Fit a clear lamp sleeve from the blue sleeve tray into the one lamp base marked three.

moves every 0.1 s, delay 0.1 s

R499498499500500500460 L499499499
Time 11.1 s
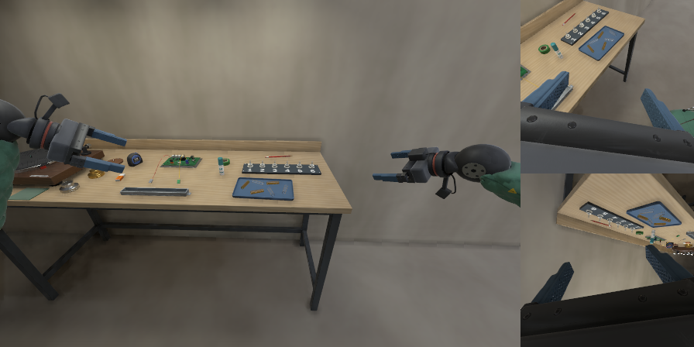C529 R600575395455543578428533440110e690582248 L408555372571554546539524411110e336631289

R490500500498502500460
R476503502496504501460
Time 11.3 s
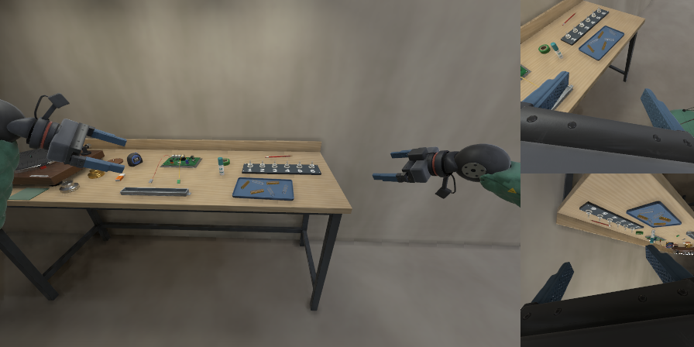C529 R599575395455543578427533440106e690582248 L408555372571554546539524411110e336631289

R459506505494507501460
R448508508491509501460 L499499499
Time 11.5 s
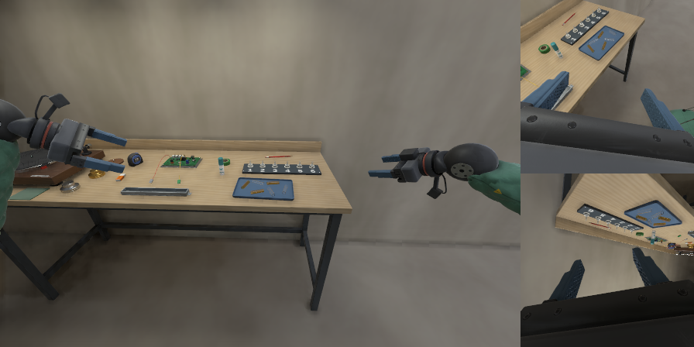C529 R593576396457546578425530441063e688587254 L408555372571554546539524411110e336631289

R441509509490510502476
R441509509490510502500
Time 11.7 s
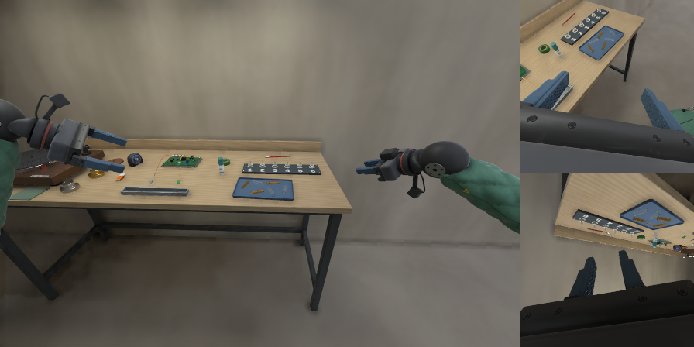C529 R581579398462551577421525445032e683597267 L408555372571554546539524411110e336631289

R440511509490511501500
R441512509490511501500 L500498498
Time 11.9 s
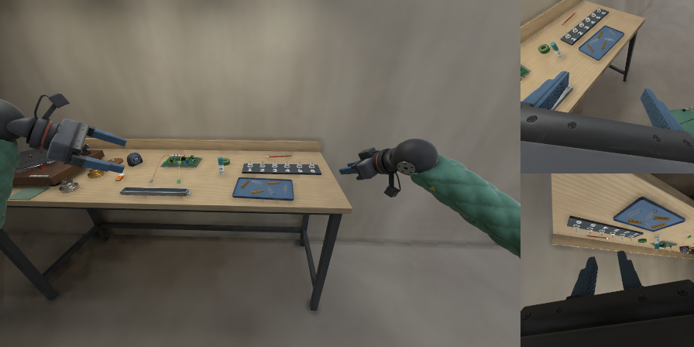C530 R568581400467556576416520449032e674605282 L408555372571554546539524411110e336631288

R441515510490510502500
R444516512490510502500
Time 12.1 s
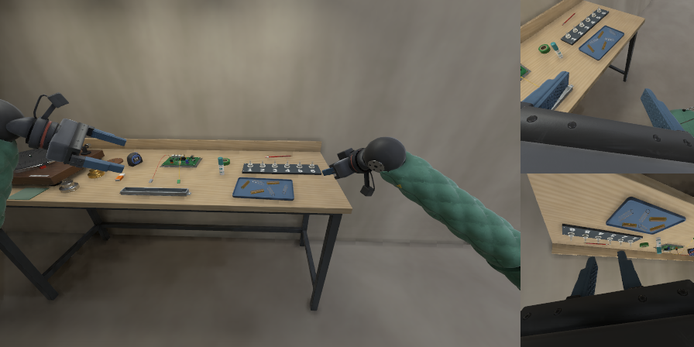C530 R555584402473562574412515455032e664611297 L408555372571554546539524411110e336631288

R444519513490510501500
R447521514490510501500
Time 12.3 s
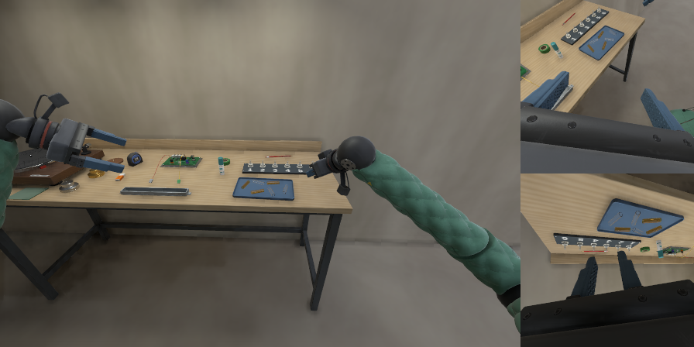C530 R543588405477567571409511461032e652615309 L408555372571554546539524411110e337631288

R448525517490511502500
R453529519490511502500
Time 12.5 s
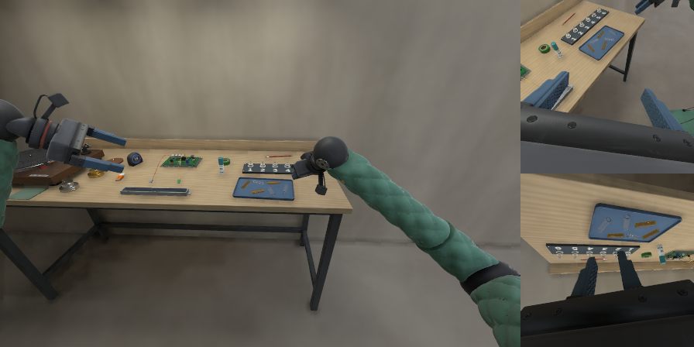C530 R531594409482572567406507467032e640617319 L409555372571554546539524411110e337631288

R460532520491509502500
R471533521492508501500
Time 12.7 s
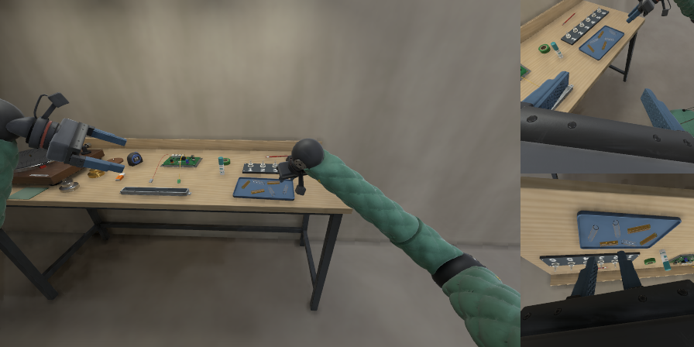C530 R521601414486577563403504475032e628620327 L409555372571554546539524411110e337631288

R483528518494507501500
R491522513495505501500
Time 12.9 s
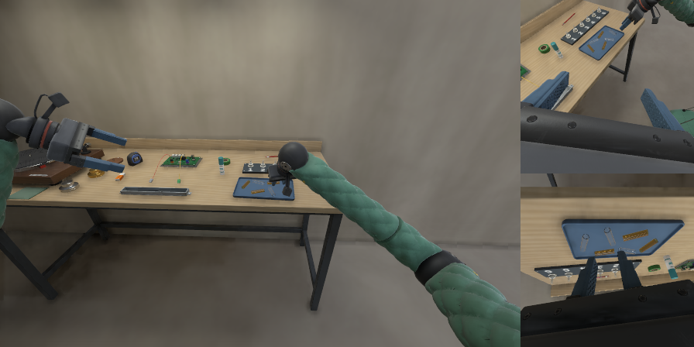C530 R516608418489580559402502480032e620622331 L409555372571554546539524411110e337631288

R498512507
R501504502
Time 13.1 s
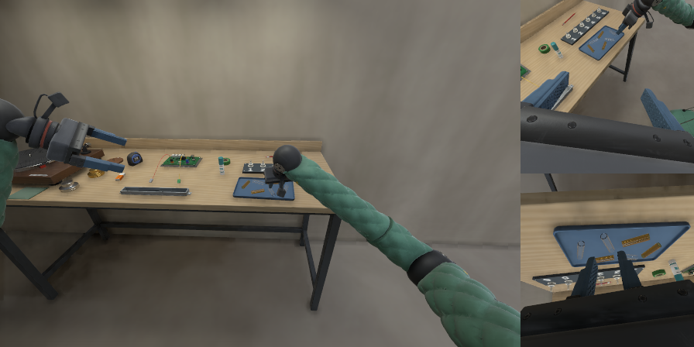C530 R514612421491582556401500483032e616624332 L409555371571554546539524411110e337631288

hold
hold
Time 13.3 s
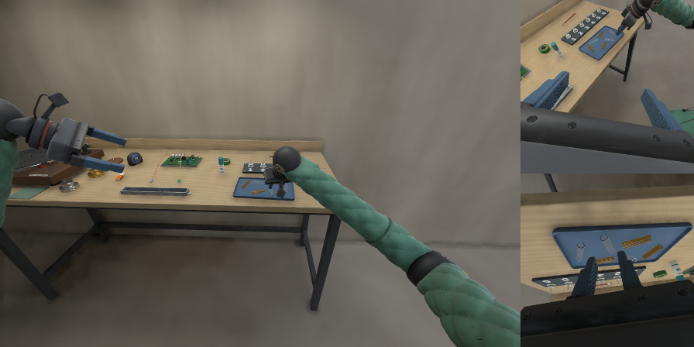C530 R514613421491582556401500483032e616624332 L409555371571554546539524411110e337631288

hold
R501499499 L501499499
hold
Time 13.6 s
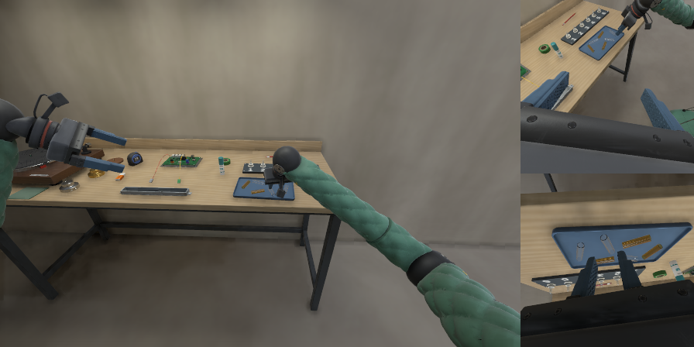C530 R514613421491582557401500483032e616624332 L409555372571554546539524411110e337631288

R502497498
hold
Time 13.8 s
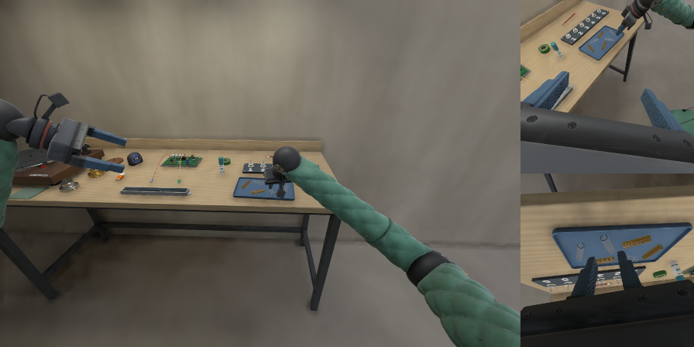C530 R514613421491582557401500483032e616624332 L409555372571554546539524411110e337631288

hold
R501499500
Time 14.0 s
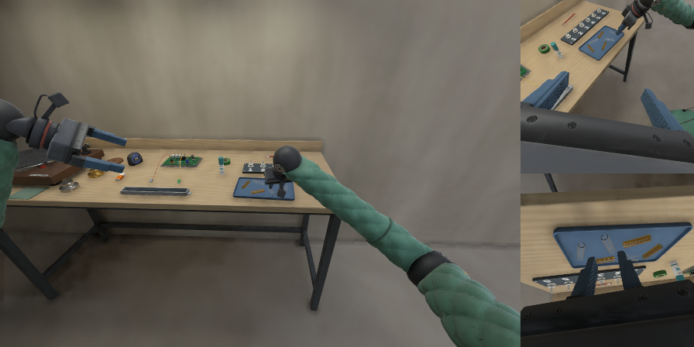C530 R515613421491582557401500483032e616624332 L409555372571554546539524411110e337631288

R500503506500499500500
R498509513500497500500
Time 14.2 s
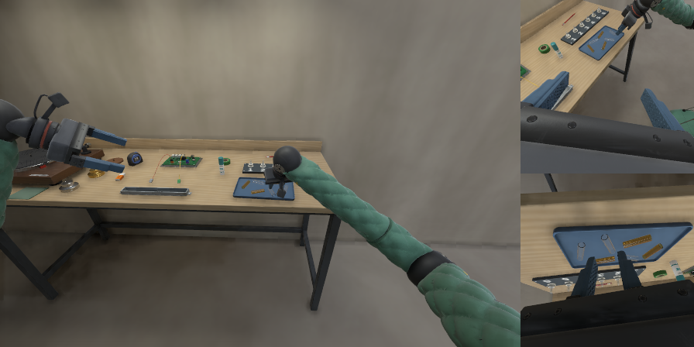C530 R515613422491582557401500483032e616624332 L409555372571554546539524411110e337631288

R497516517500496501500
R497521518500495501500
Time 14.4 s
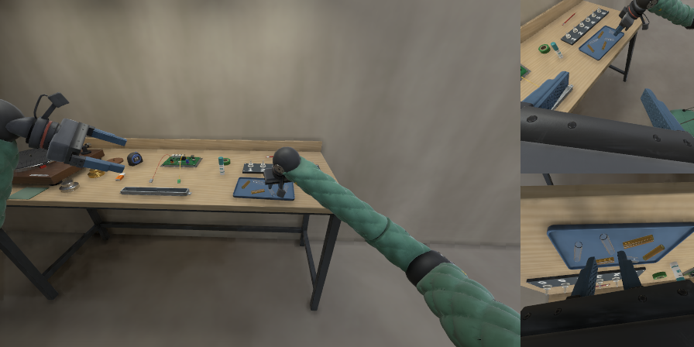C530 R514616425489582556402500480032e615624332 L409555372571554546539524411110e337631288

R498523514500494500500
R499520508500495500500
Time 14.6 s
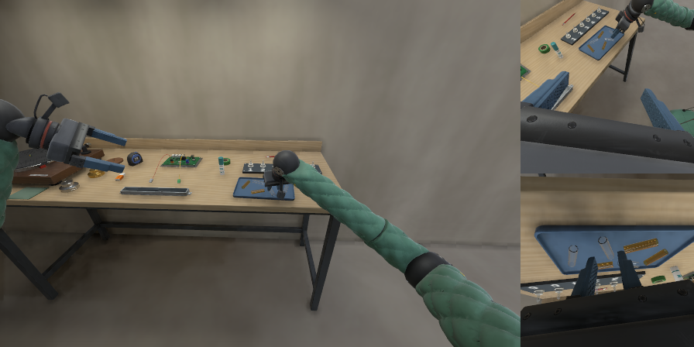C530 R513620428487582556403500478032e615626332 L409555372571554546539524411110e337631288

R500516504501497500500
R500511501501498500500
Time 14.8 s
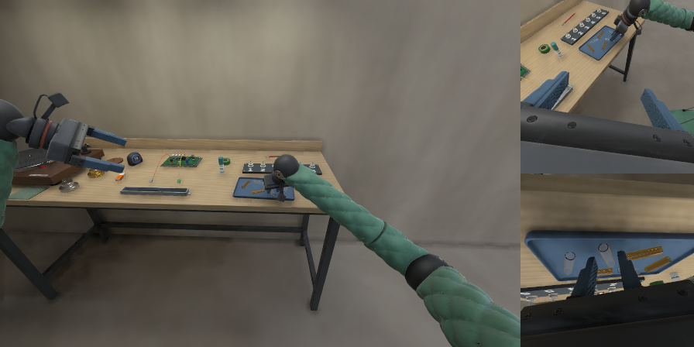C530 R513626431485582555404500473032e615627331 L409555371571554546539524411110e337631288

R500505499
hold
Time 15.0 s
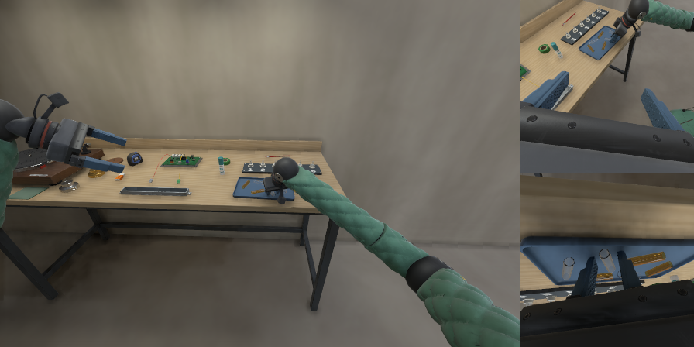C530 R513628431484582555404500472032e615628330 L409555371571554546539524411110e337631288

hold
R501498499500500500478
hold
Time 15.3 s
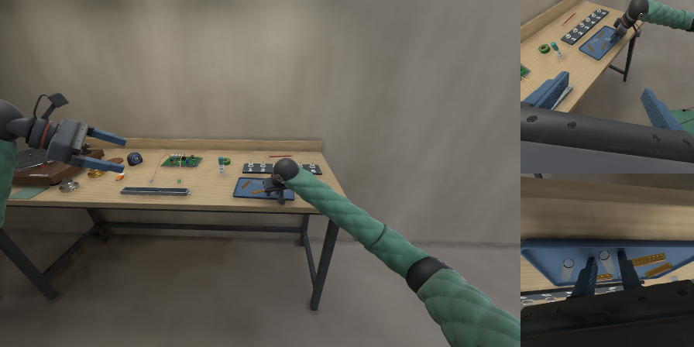C530 R513628431484582555404500472032e615628330 L409555371571554546539524411110e337631288

hold
hold
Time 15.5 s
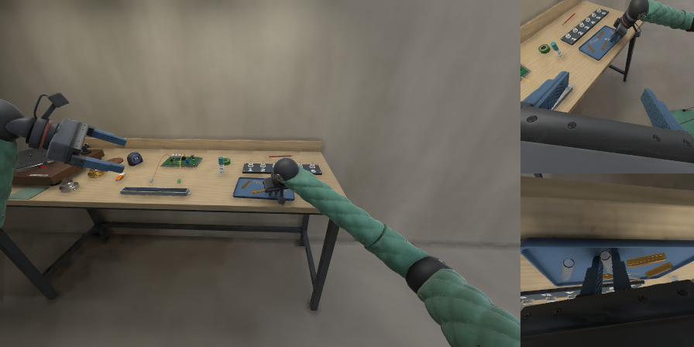C530 R513628431484582555404500472014e615628330 L409555371571554546539524411110e337631288

R501497499
R501488499500500500494
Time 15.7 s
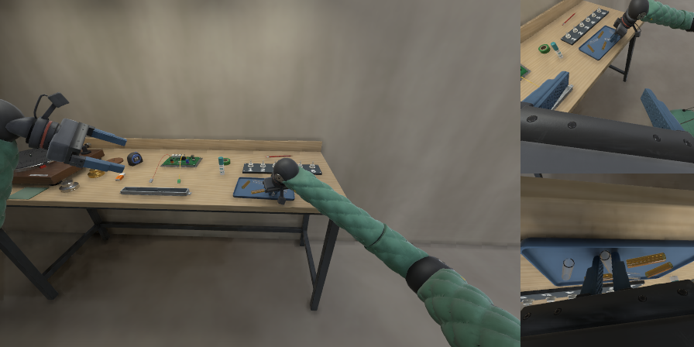C530 R513628431484582555404500472014e615628330 L409555371571554546539524411110e337631288

R501477500500500500504
R501466504
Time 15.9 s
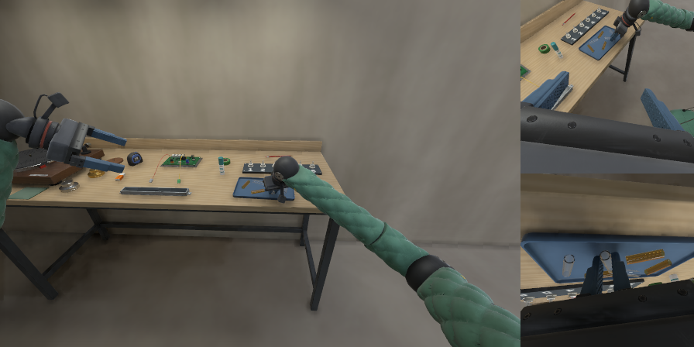C530 R513625431484582555404500472014e615627330 L409555371571554546539524411110e337631288

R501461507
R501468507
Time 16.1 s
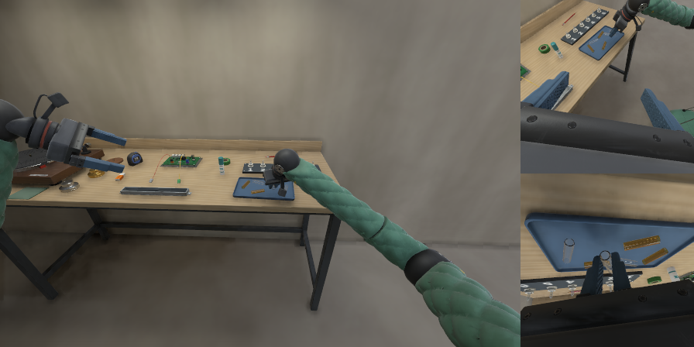C530 R513617433484582555404501472014e615624333 L409555371571554546539524411110e337631288

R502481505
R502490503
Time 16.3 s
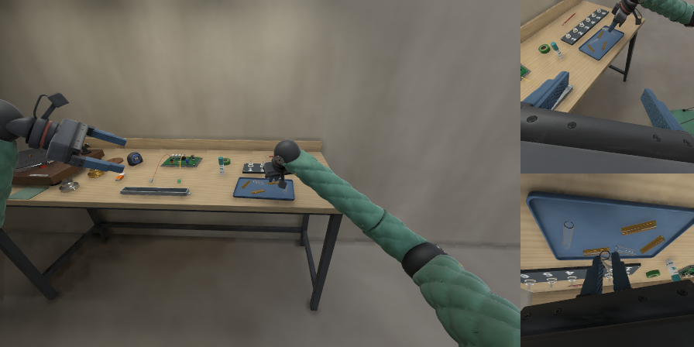C530 R513612434484582555404501472014e614620336 L409555371571554546539524411110e337631288

hold
hold
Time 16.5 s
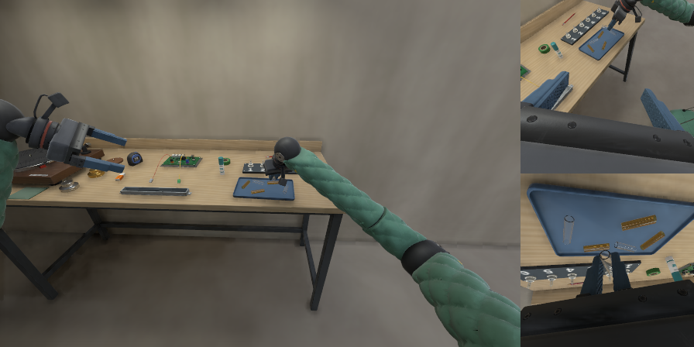C530 R513610435484582555404501472014e613619336 L409555371571554546539524411110e337631288

hold
R502496504502493495500
R503492511503486488500
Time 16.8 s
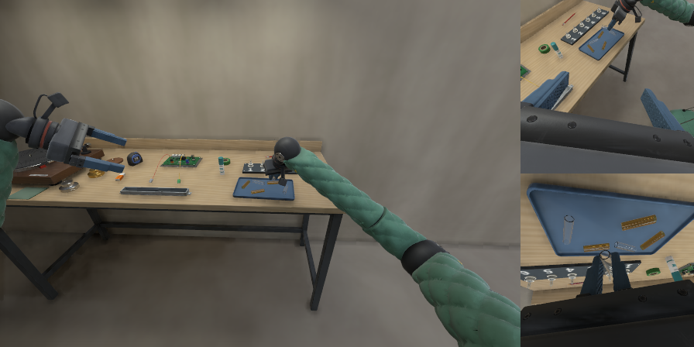C530 R513611435484582555404501472014e613619336 L409555371571554546539524411110e337631288

R504489516505481482500
R504489519506477479500
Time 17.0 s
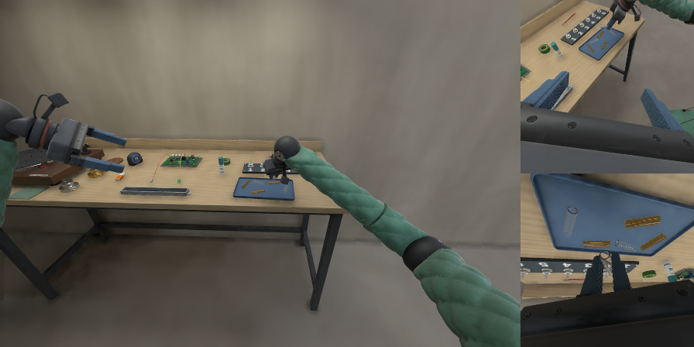C530 R513609437486582555408510462014e614615338 L409555371571554546539524411110e337631288

R505489522507475477500
R505490523506475477500
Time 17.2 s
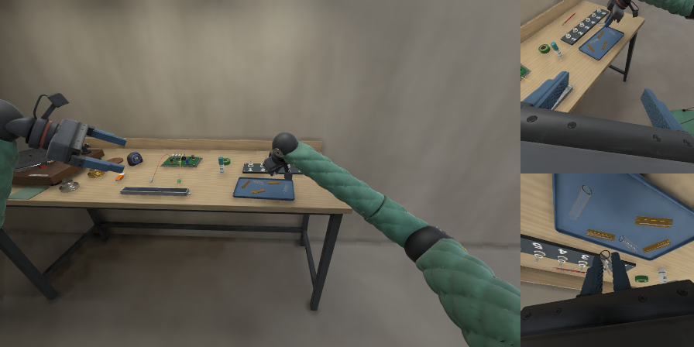C530 R514607442490582557419526448014e615608341 L409555371571554546539524411110e337631288

R505490523506475477500
R504491523507475477500
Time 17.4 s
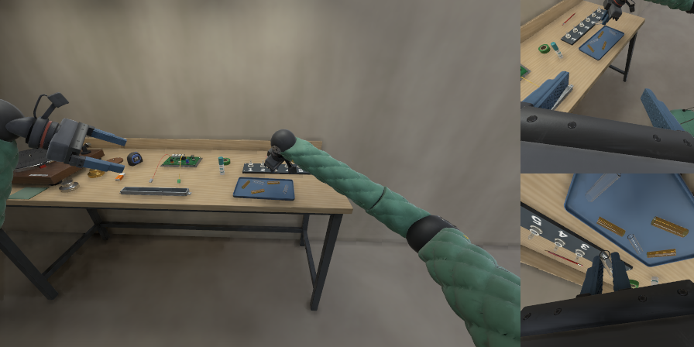C530 R515606447493581559435541436014e616601343 L409555371571554546539524411110e337631288

R504493523507475477500
R505493524507474477500
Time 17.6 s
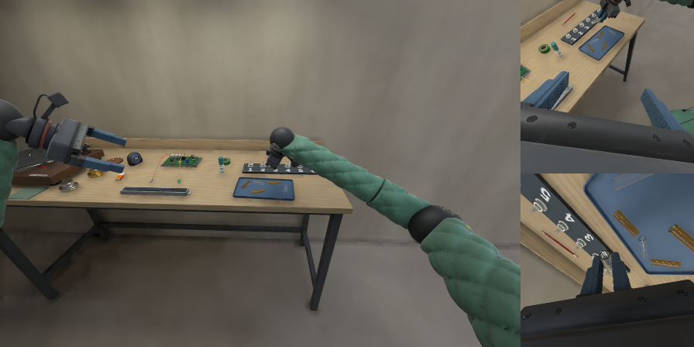C530 R516604451495579560451551429014e616594345 L409555371571554546539524411110e337631288

R504493523506475478500
R504494523506475477500
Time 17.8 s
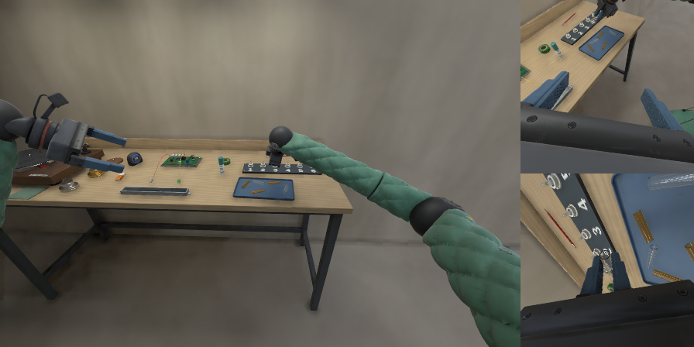C530 R517603458497576564482563425014e616589347 L409555371571554546539524411110e337631288

R503495523506475477500
R503495524507474477500
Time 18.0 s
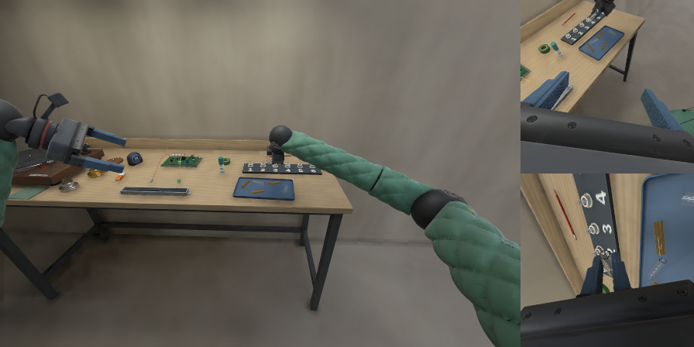C530 R517602463498574567507567426014e616583348 L409555371571554546539524411110e337631288

R503496524507474477500
R504497523507475477500
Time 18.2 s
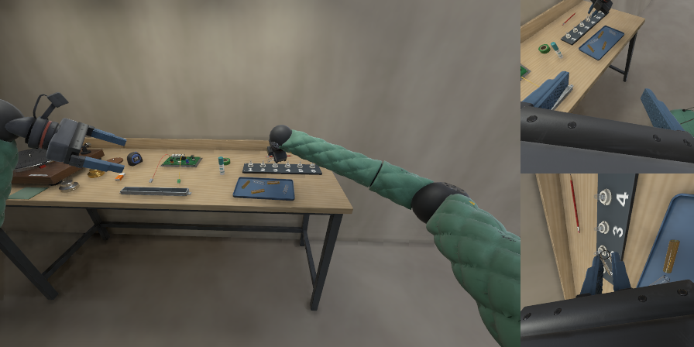C530 R518602467498572569527567431014e615579349 L409555371571554546539524411110e337631288

R503497523507475477500
R503498523506475477500
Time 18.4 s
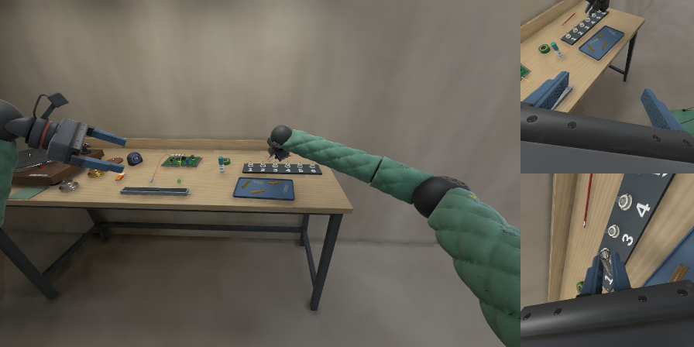C530 R518602473496569572551564442014e615575350 L409555371571554546539524411110e337631288

R503499523506475477500
R502500523507474477500
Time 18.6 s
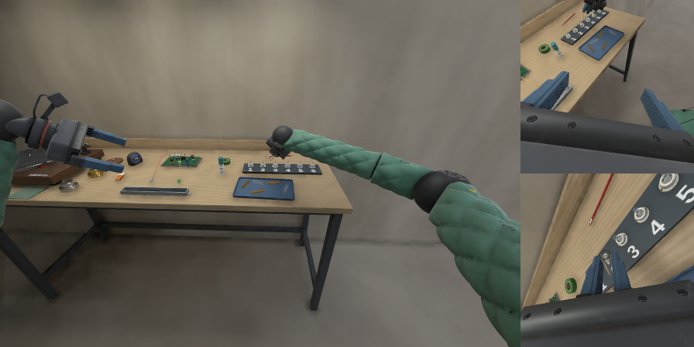C530 R519602479494566575575552460014e614571350 L409555371571554546539524411110e337631288

R502501523507474476500
R502502522507475477500
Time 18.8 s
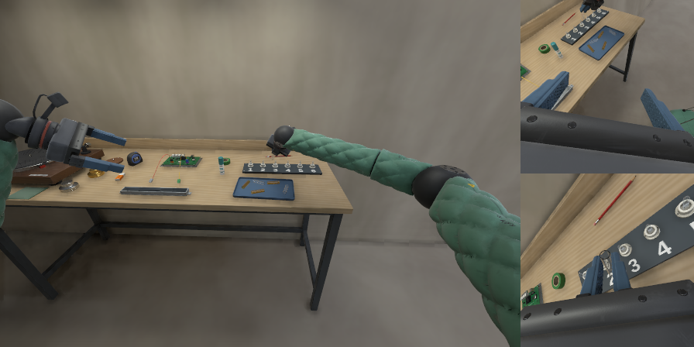C530 R519602483492564576586543473014e613568351 L409555371571554546539524411110e337631287

R502503519506478479500
R502505516505480482500
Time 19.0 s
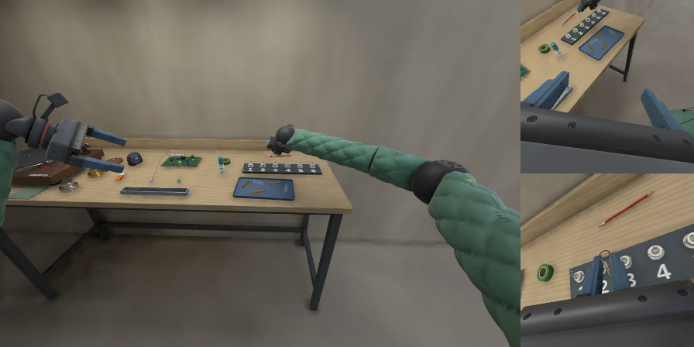C530 R519603490487562578597523498014e611565352 L409555371571554546539524411110e337631287

R501504510504485486500
R501504505503490491500
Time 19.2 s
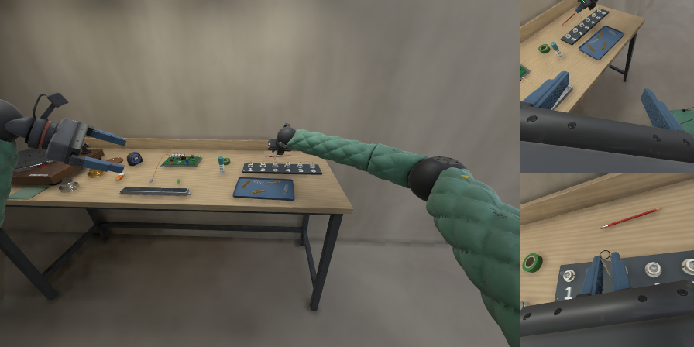C530 R520604494484561578599509514014e610563353 L409555371571554546539524411110e337631287

R502501502501495495500
hold
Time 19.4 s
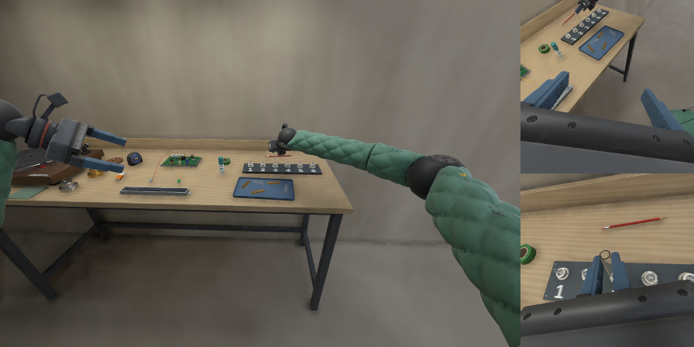C530 R520605495482560578598501521014e609563353 L409555371571554546539524411110e337631287

hold
hold
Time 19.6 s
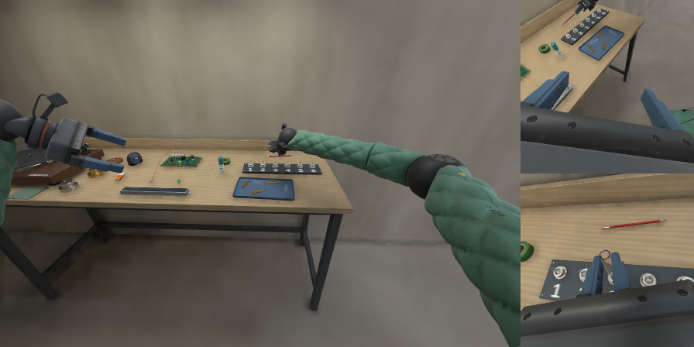C530 R520606496482561577597500523014e609562353 L409555371571554546539524411110e337631287

hold
hold
R501499499502500501500
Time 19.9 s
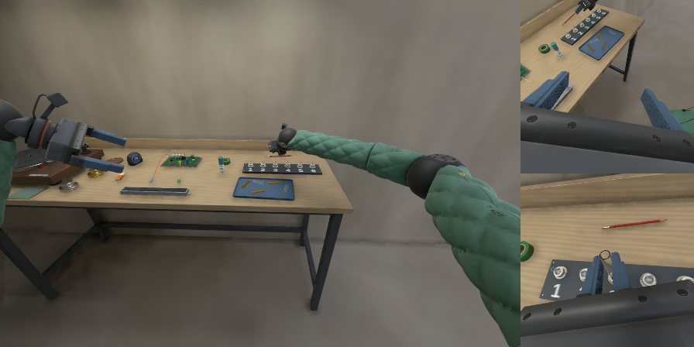C530 R520606496482561577597500523014e609562353 L409555371571554546539524411110e337631287

R501500499504500501500
R502501498506500501500
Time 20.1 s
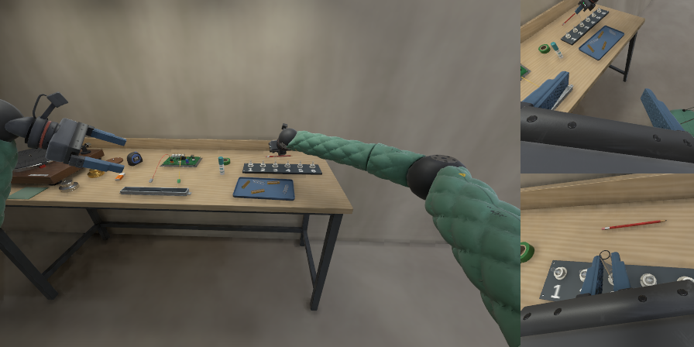C530 R520606496482559578597500523014e609563353 L409555371571554546539524411110e337631287

R501501497507500502500
R502502496507500502500
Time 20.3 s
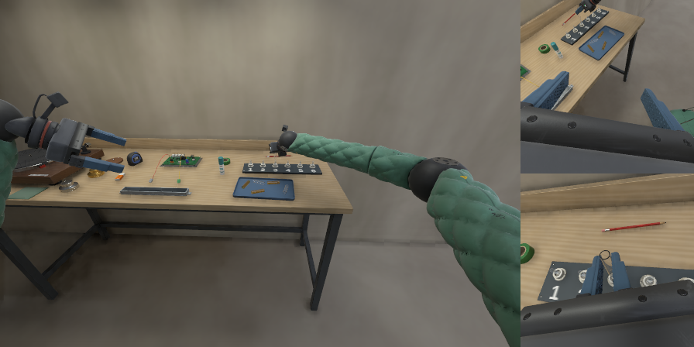C530 R520606496481555581597500523014e610564352 L409555371571554546539524411110e337631287

R501502496505500501500
R501503498
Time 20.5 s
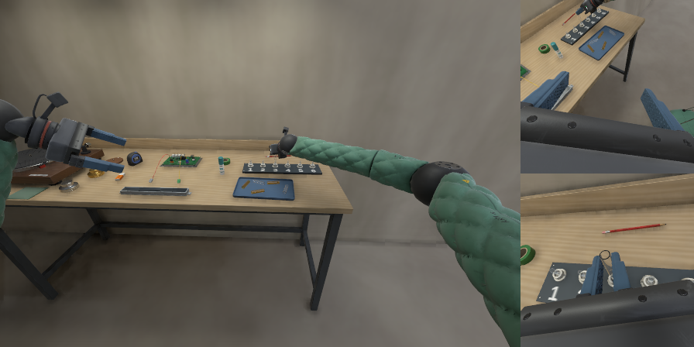C530 R520607495481552583597500523014e612567352 L409555371571554546539524411110e337631287

R501504499
R501504499
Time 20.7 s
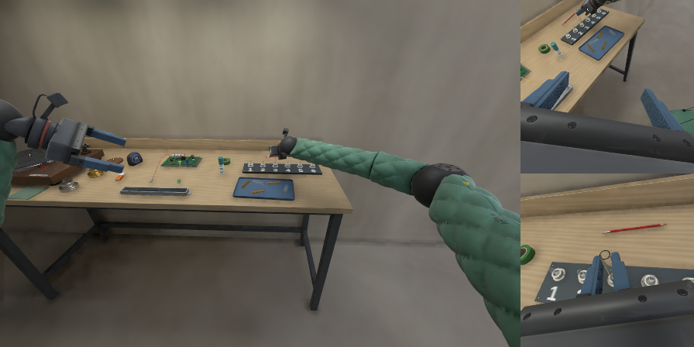C530 R520608495481550584597500523014e612568351 L409555371571554546539524411110e337631287

R501504499
R501504499
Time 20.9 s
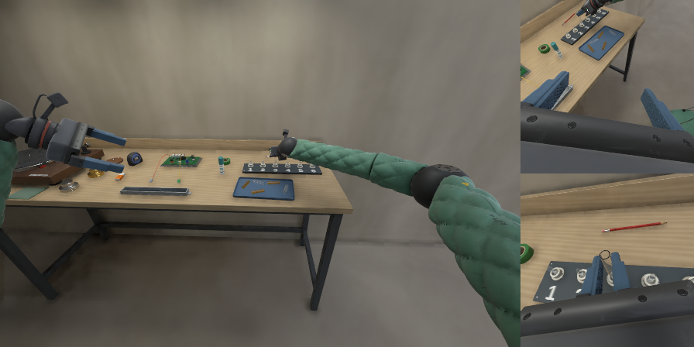C530 R520609495481551584597500523014e612569351 L409555371571554546539524411110e337631287

R501504498
R501503498
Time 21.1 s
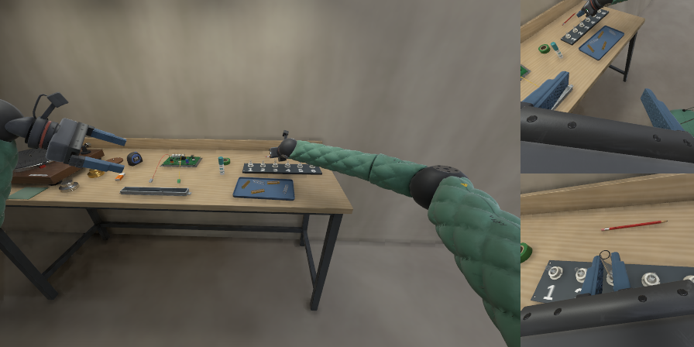C530 R520610495481551584597500523014e612569351 L409555371571554546539524411110e337631287

R501503499
R501504499
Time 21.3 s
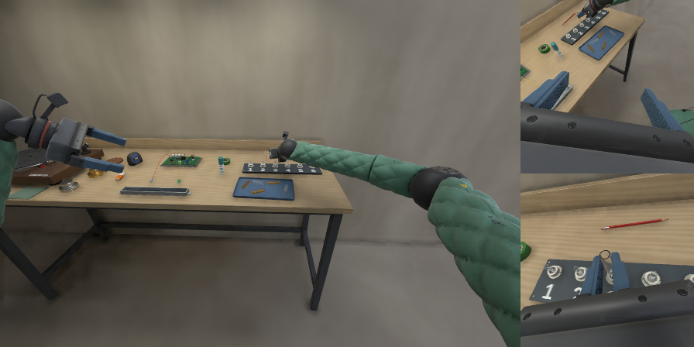C530 R520612495481551584597500523014e612570351 L409555371571554546539524411110e337631287

R501504499
R501503499
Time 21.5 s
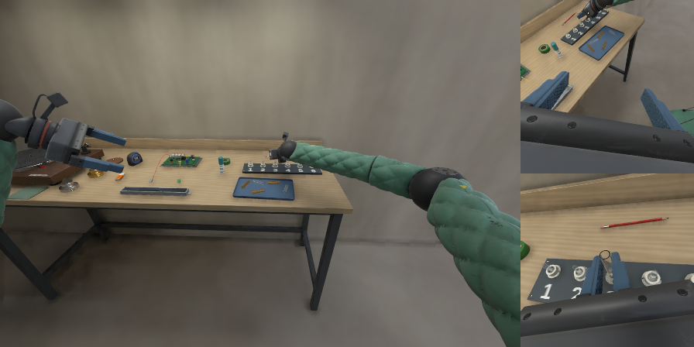C530 R520613495481551584597500523014e612570351 L409555371571554546539524411110e337631287

R501503499
R501504499
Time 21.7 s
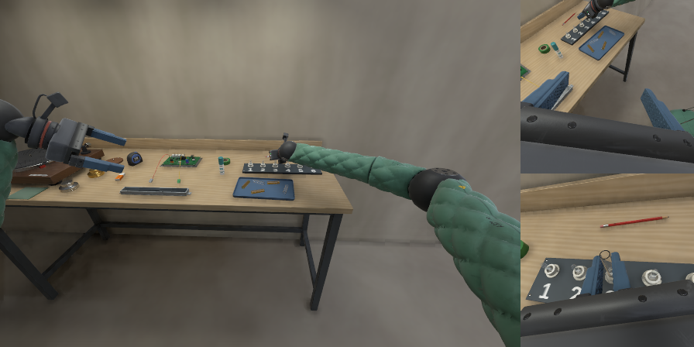C530 R520613495481551584597500523014e612571351 L409555371571554546539524411110e337631287

R501505499
R501505499
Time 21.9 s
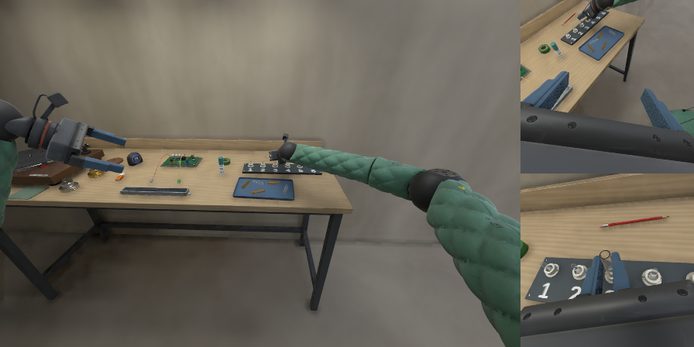C530 R520615495481550584597499523014e612572351 L409555371571554546539524411110e337631288

R501501499
hold
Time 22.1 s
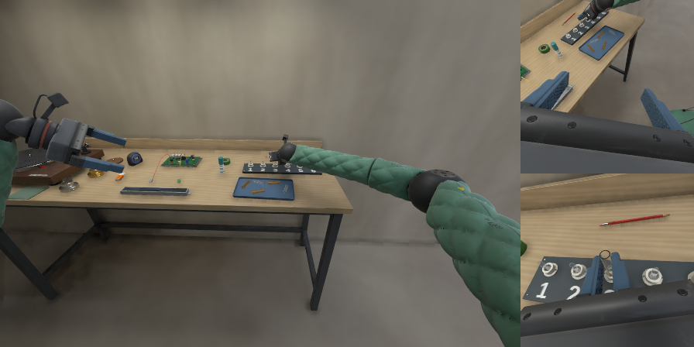C530 R520615495481550584597500523014e612572351 L409555371571554546539524411110e337631287

hold
hold
R501499499500500500500
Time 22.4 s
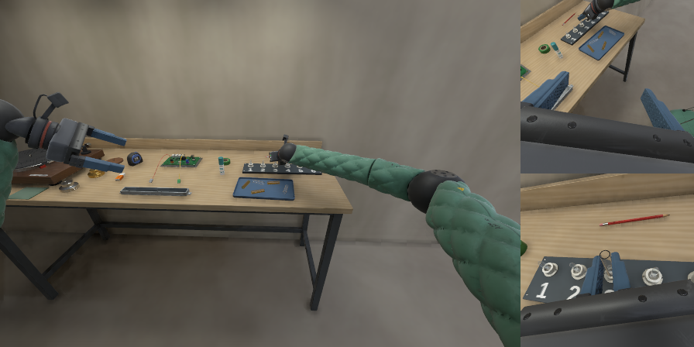C530 R520615495481550584597500523014e612572351 L409555371571554546539524411110e337631288

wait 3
R501498498
hold
hold
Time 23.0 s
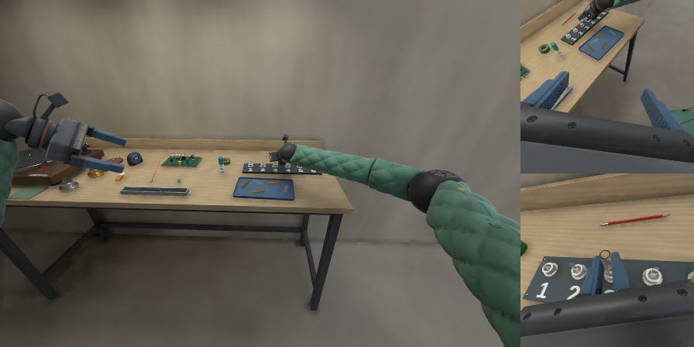C530 R520615495481550584597500523014e612572351 L409555371571554546539524411110e337631287

hold
R501498499500500500524
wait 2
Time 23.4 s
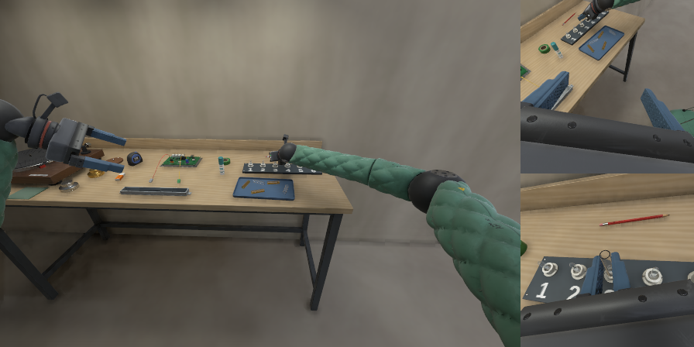C530 R520615495481550584597500523014e612572351 L409555371571554546539524411110e337631287

hold
hold
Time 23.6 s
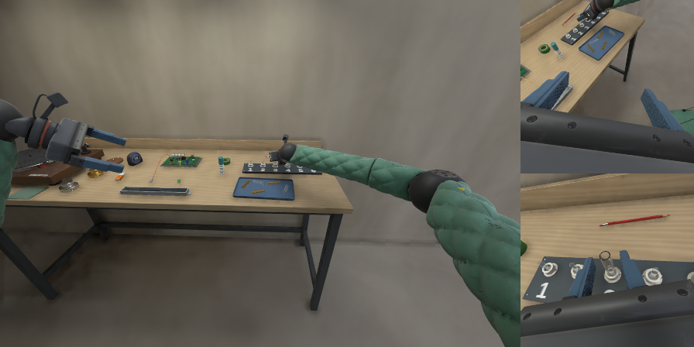C530 R520615495481550584597499523038e612572351 L409555371571554546539524411110e337631287

R502495492
R504491484
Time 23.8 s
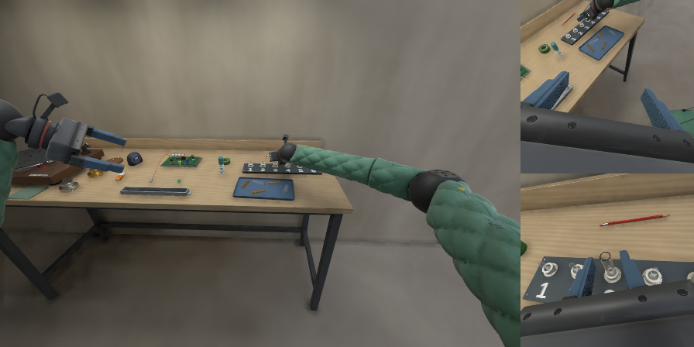C530 R520615495481550584597499523038e612572351 L409555371571554546539524411110e337631287

R507484475
R507478470
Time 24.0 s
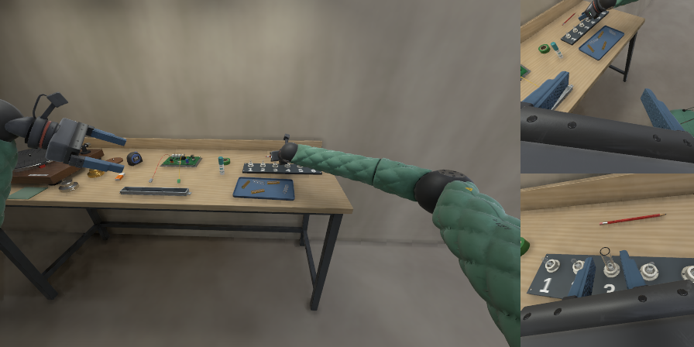C530 R521613492481550584597499523038e615571350 L409555371571554546539524411110e337631287

R508474469
R507472469
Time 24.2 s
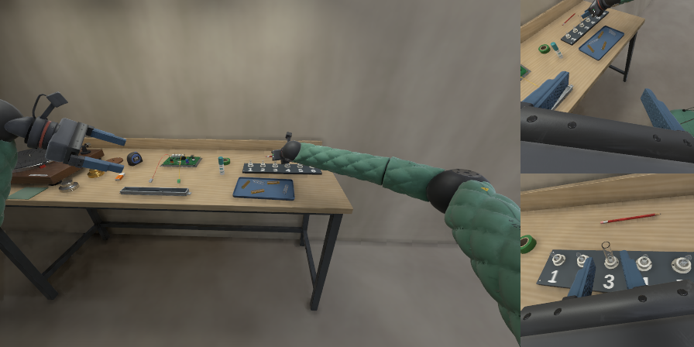C530 R523608484481550584597499523038e621570347 L409555371571554546539524411110e337631287

R507472472
R506474477
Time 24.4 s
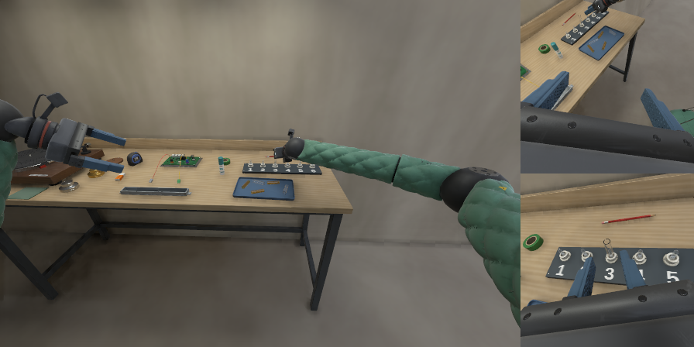C530 R524602477481550585597499523038e626567345 L409555371571554546539524411110e337631287

R505479483
R503483488
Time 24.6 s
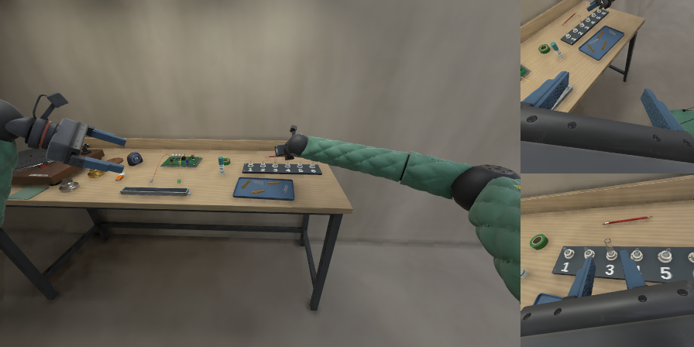C530 R525597473481550584597499523038e630564343 L409555371571554546539524411110e337631288

R502490493
R501496496
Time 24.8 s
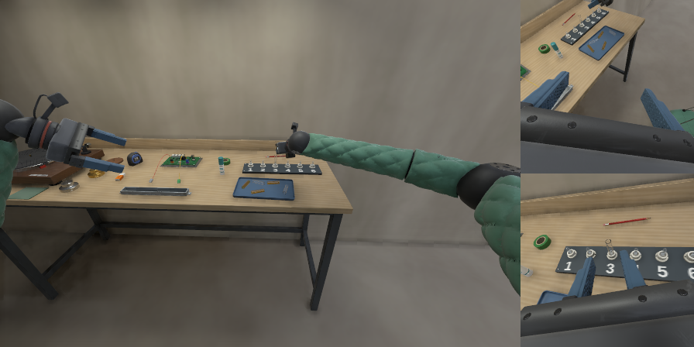C530 R526594471481550584597500523038e632562341 L409555371571554546539524411110e337631288

hold
hold
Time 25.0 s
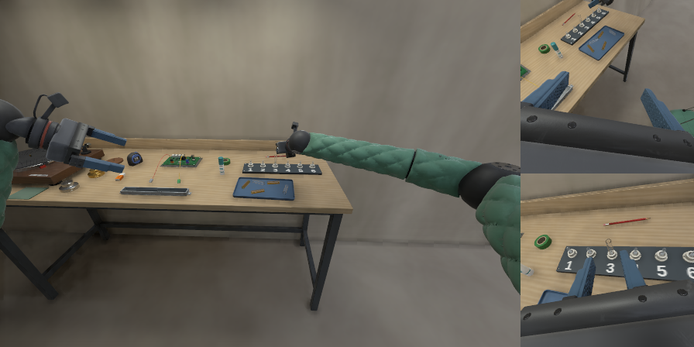C530 R526594471481550584597499523038e632562341 L409555371571554546539524411110e337631288

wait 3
R500498499
hold
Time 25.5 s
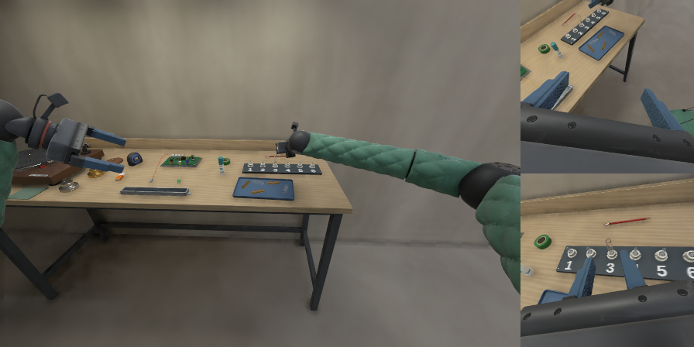C530 R526594471481550584597499523038e632562341 L409555371571554546539524411110e337631288

hold
R501498498
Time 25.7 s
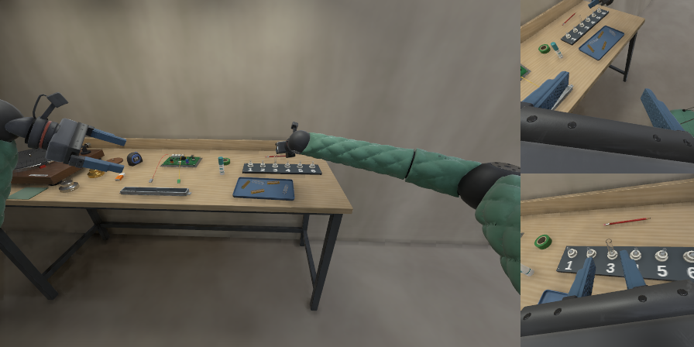C530 R526594471481550584597499523038e632562341 L409555371571554546539524411110e337631287

hold
hold
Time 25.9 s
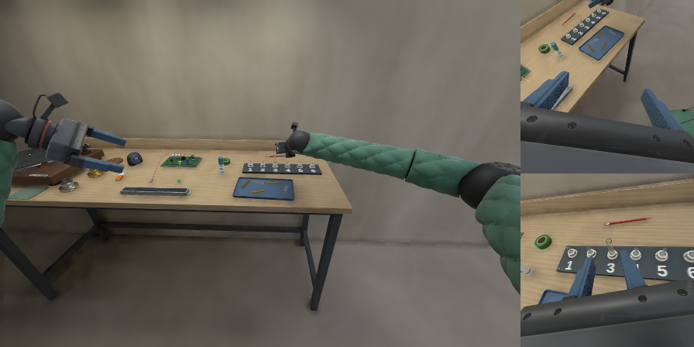C530 R526594471481550584597499523038e632562341 L409555371571554546539524411110e337631287

hold
hold
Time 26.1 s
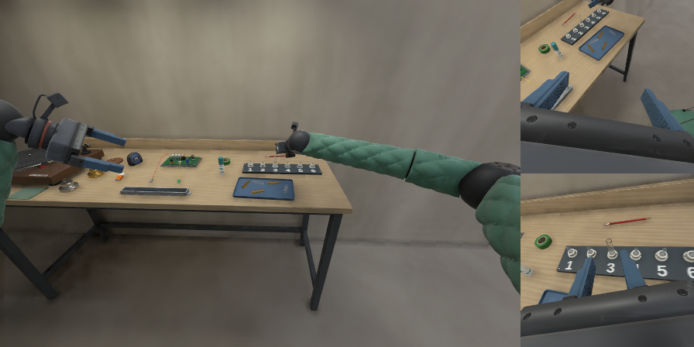C530 R526594471481550584597500523038e632562341 L409555371571554546539524411110e337631288

hold
hold
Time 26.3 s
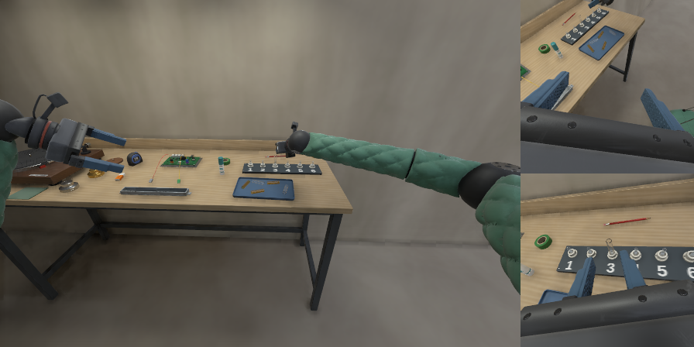C530 R526594471481550584597499523038e632562341 L409555371571554546539524411110e337631287

hold
hold
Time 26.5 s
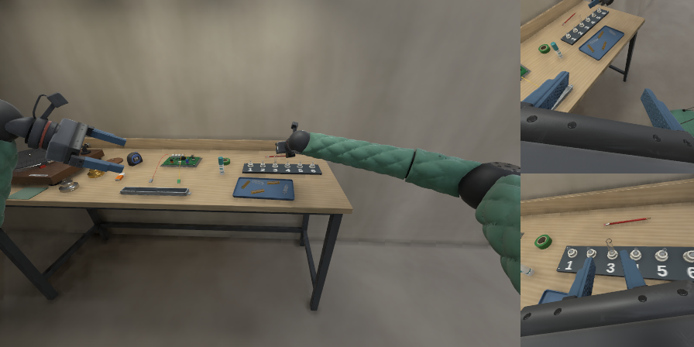C530 R526594471481550584597499523038e632562341 L409555371571554546539524411110e337631287

done
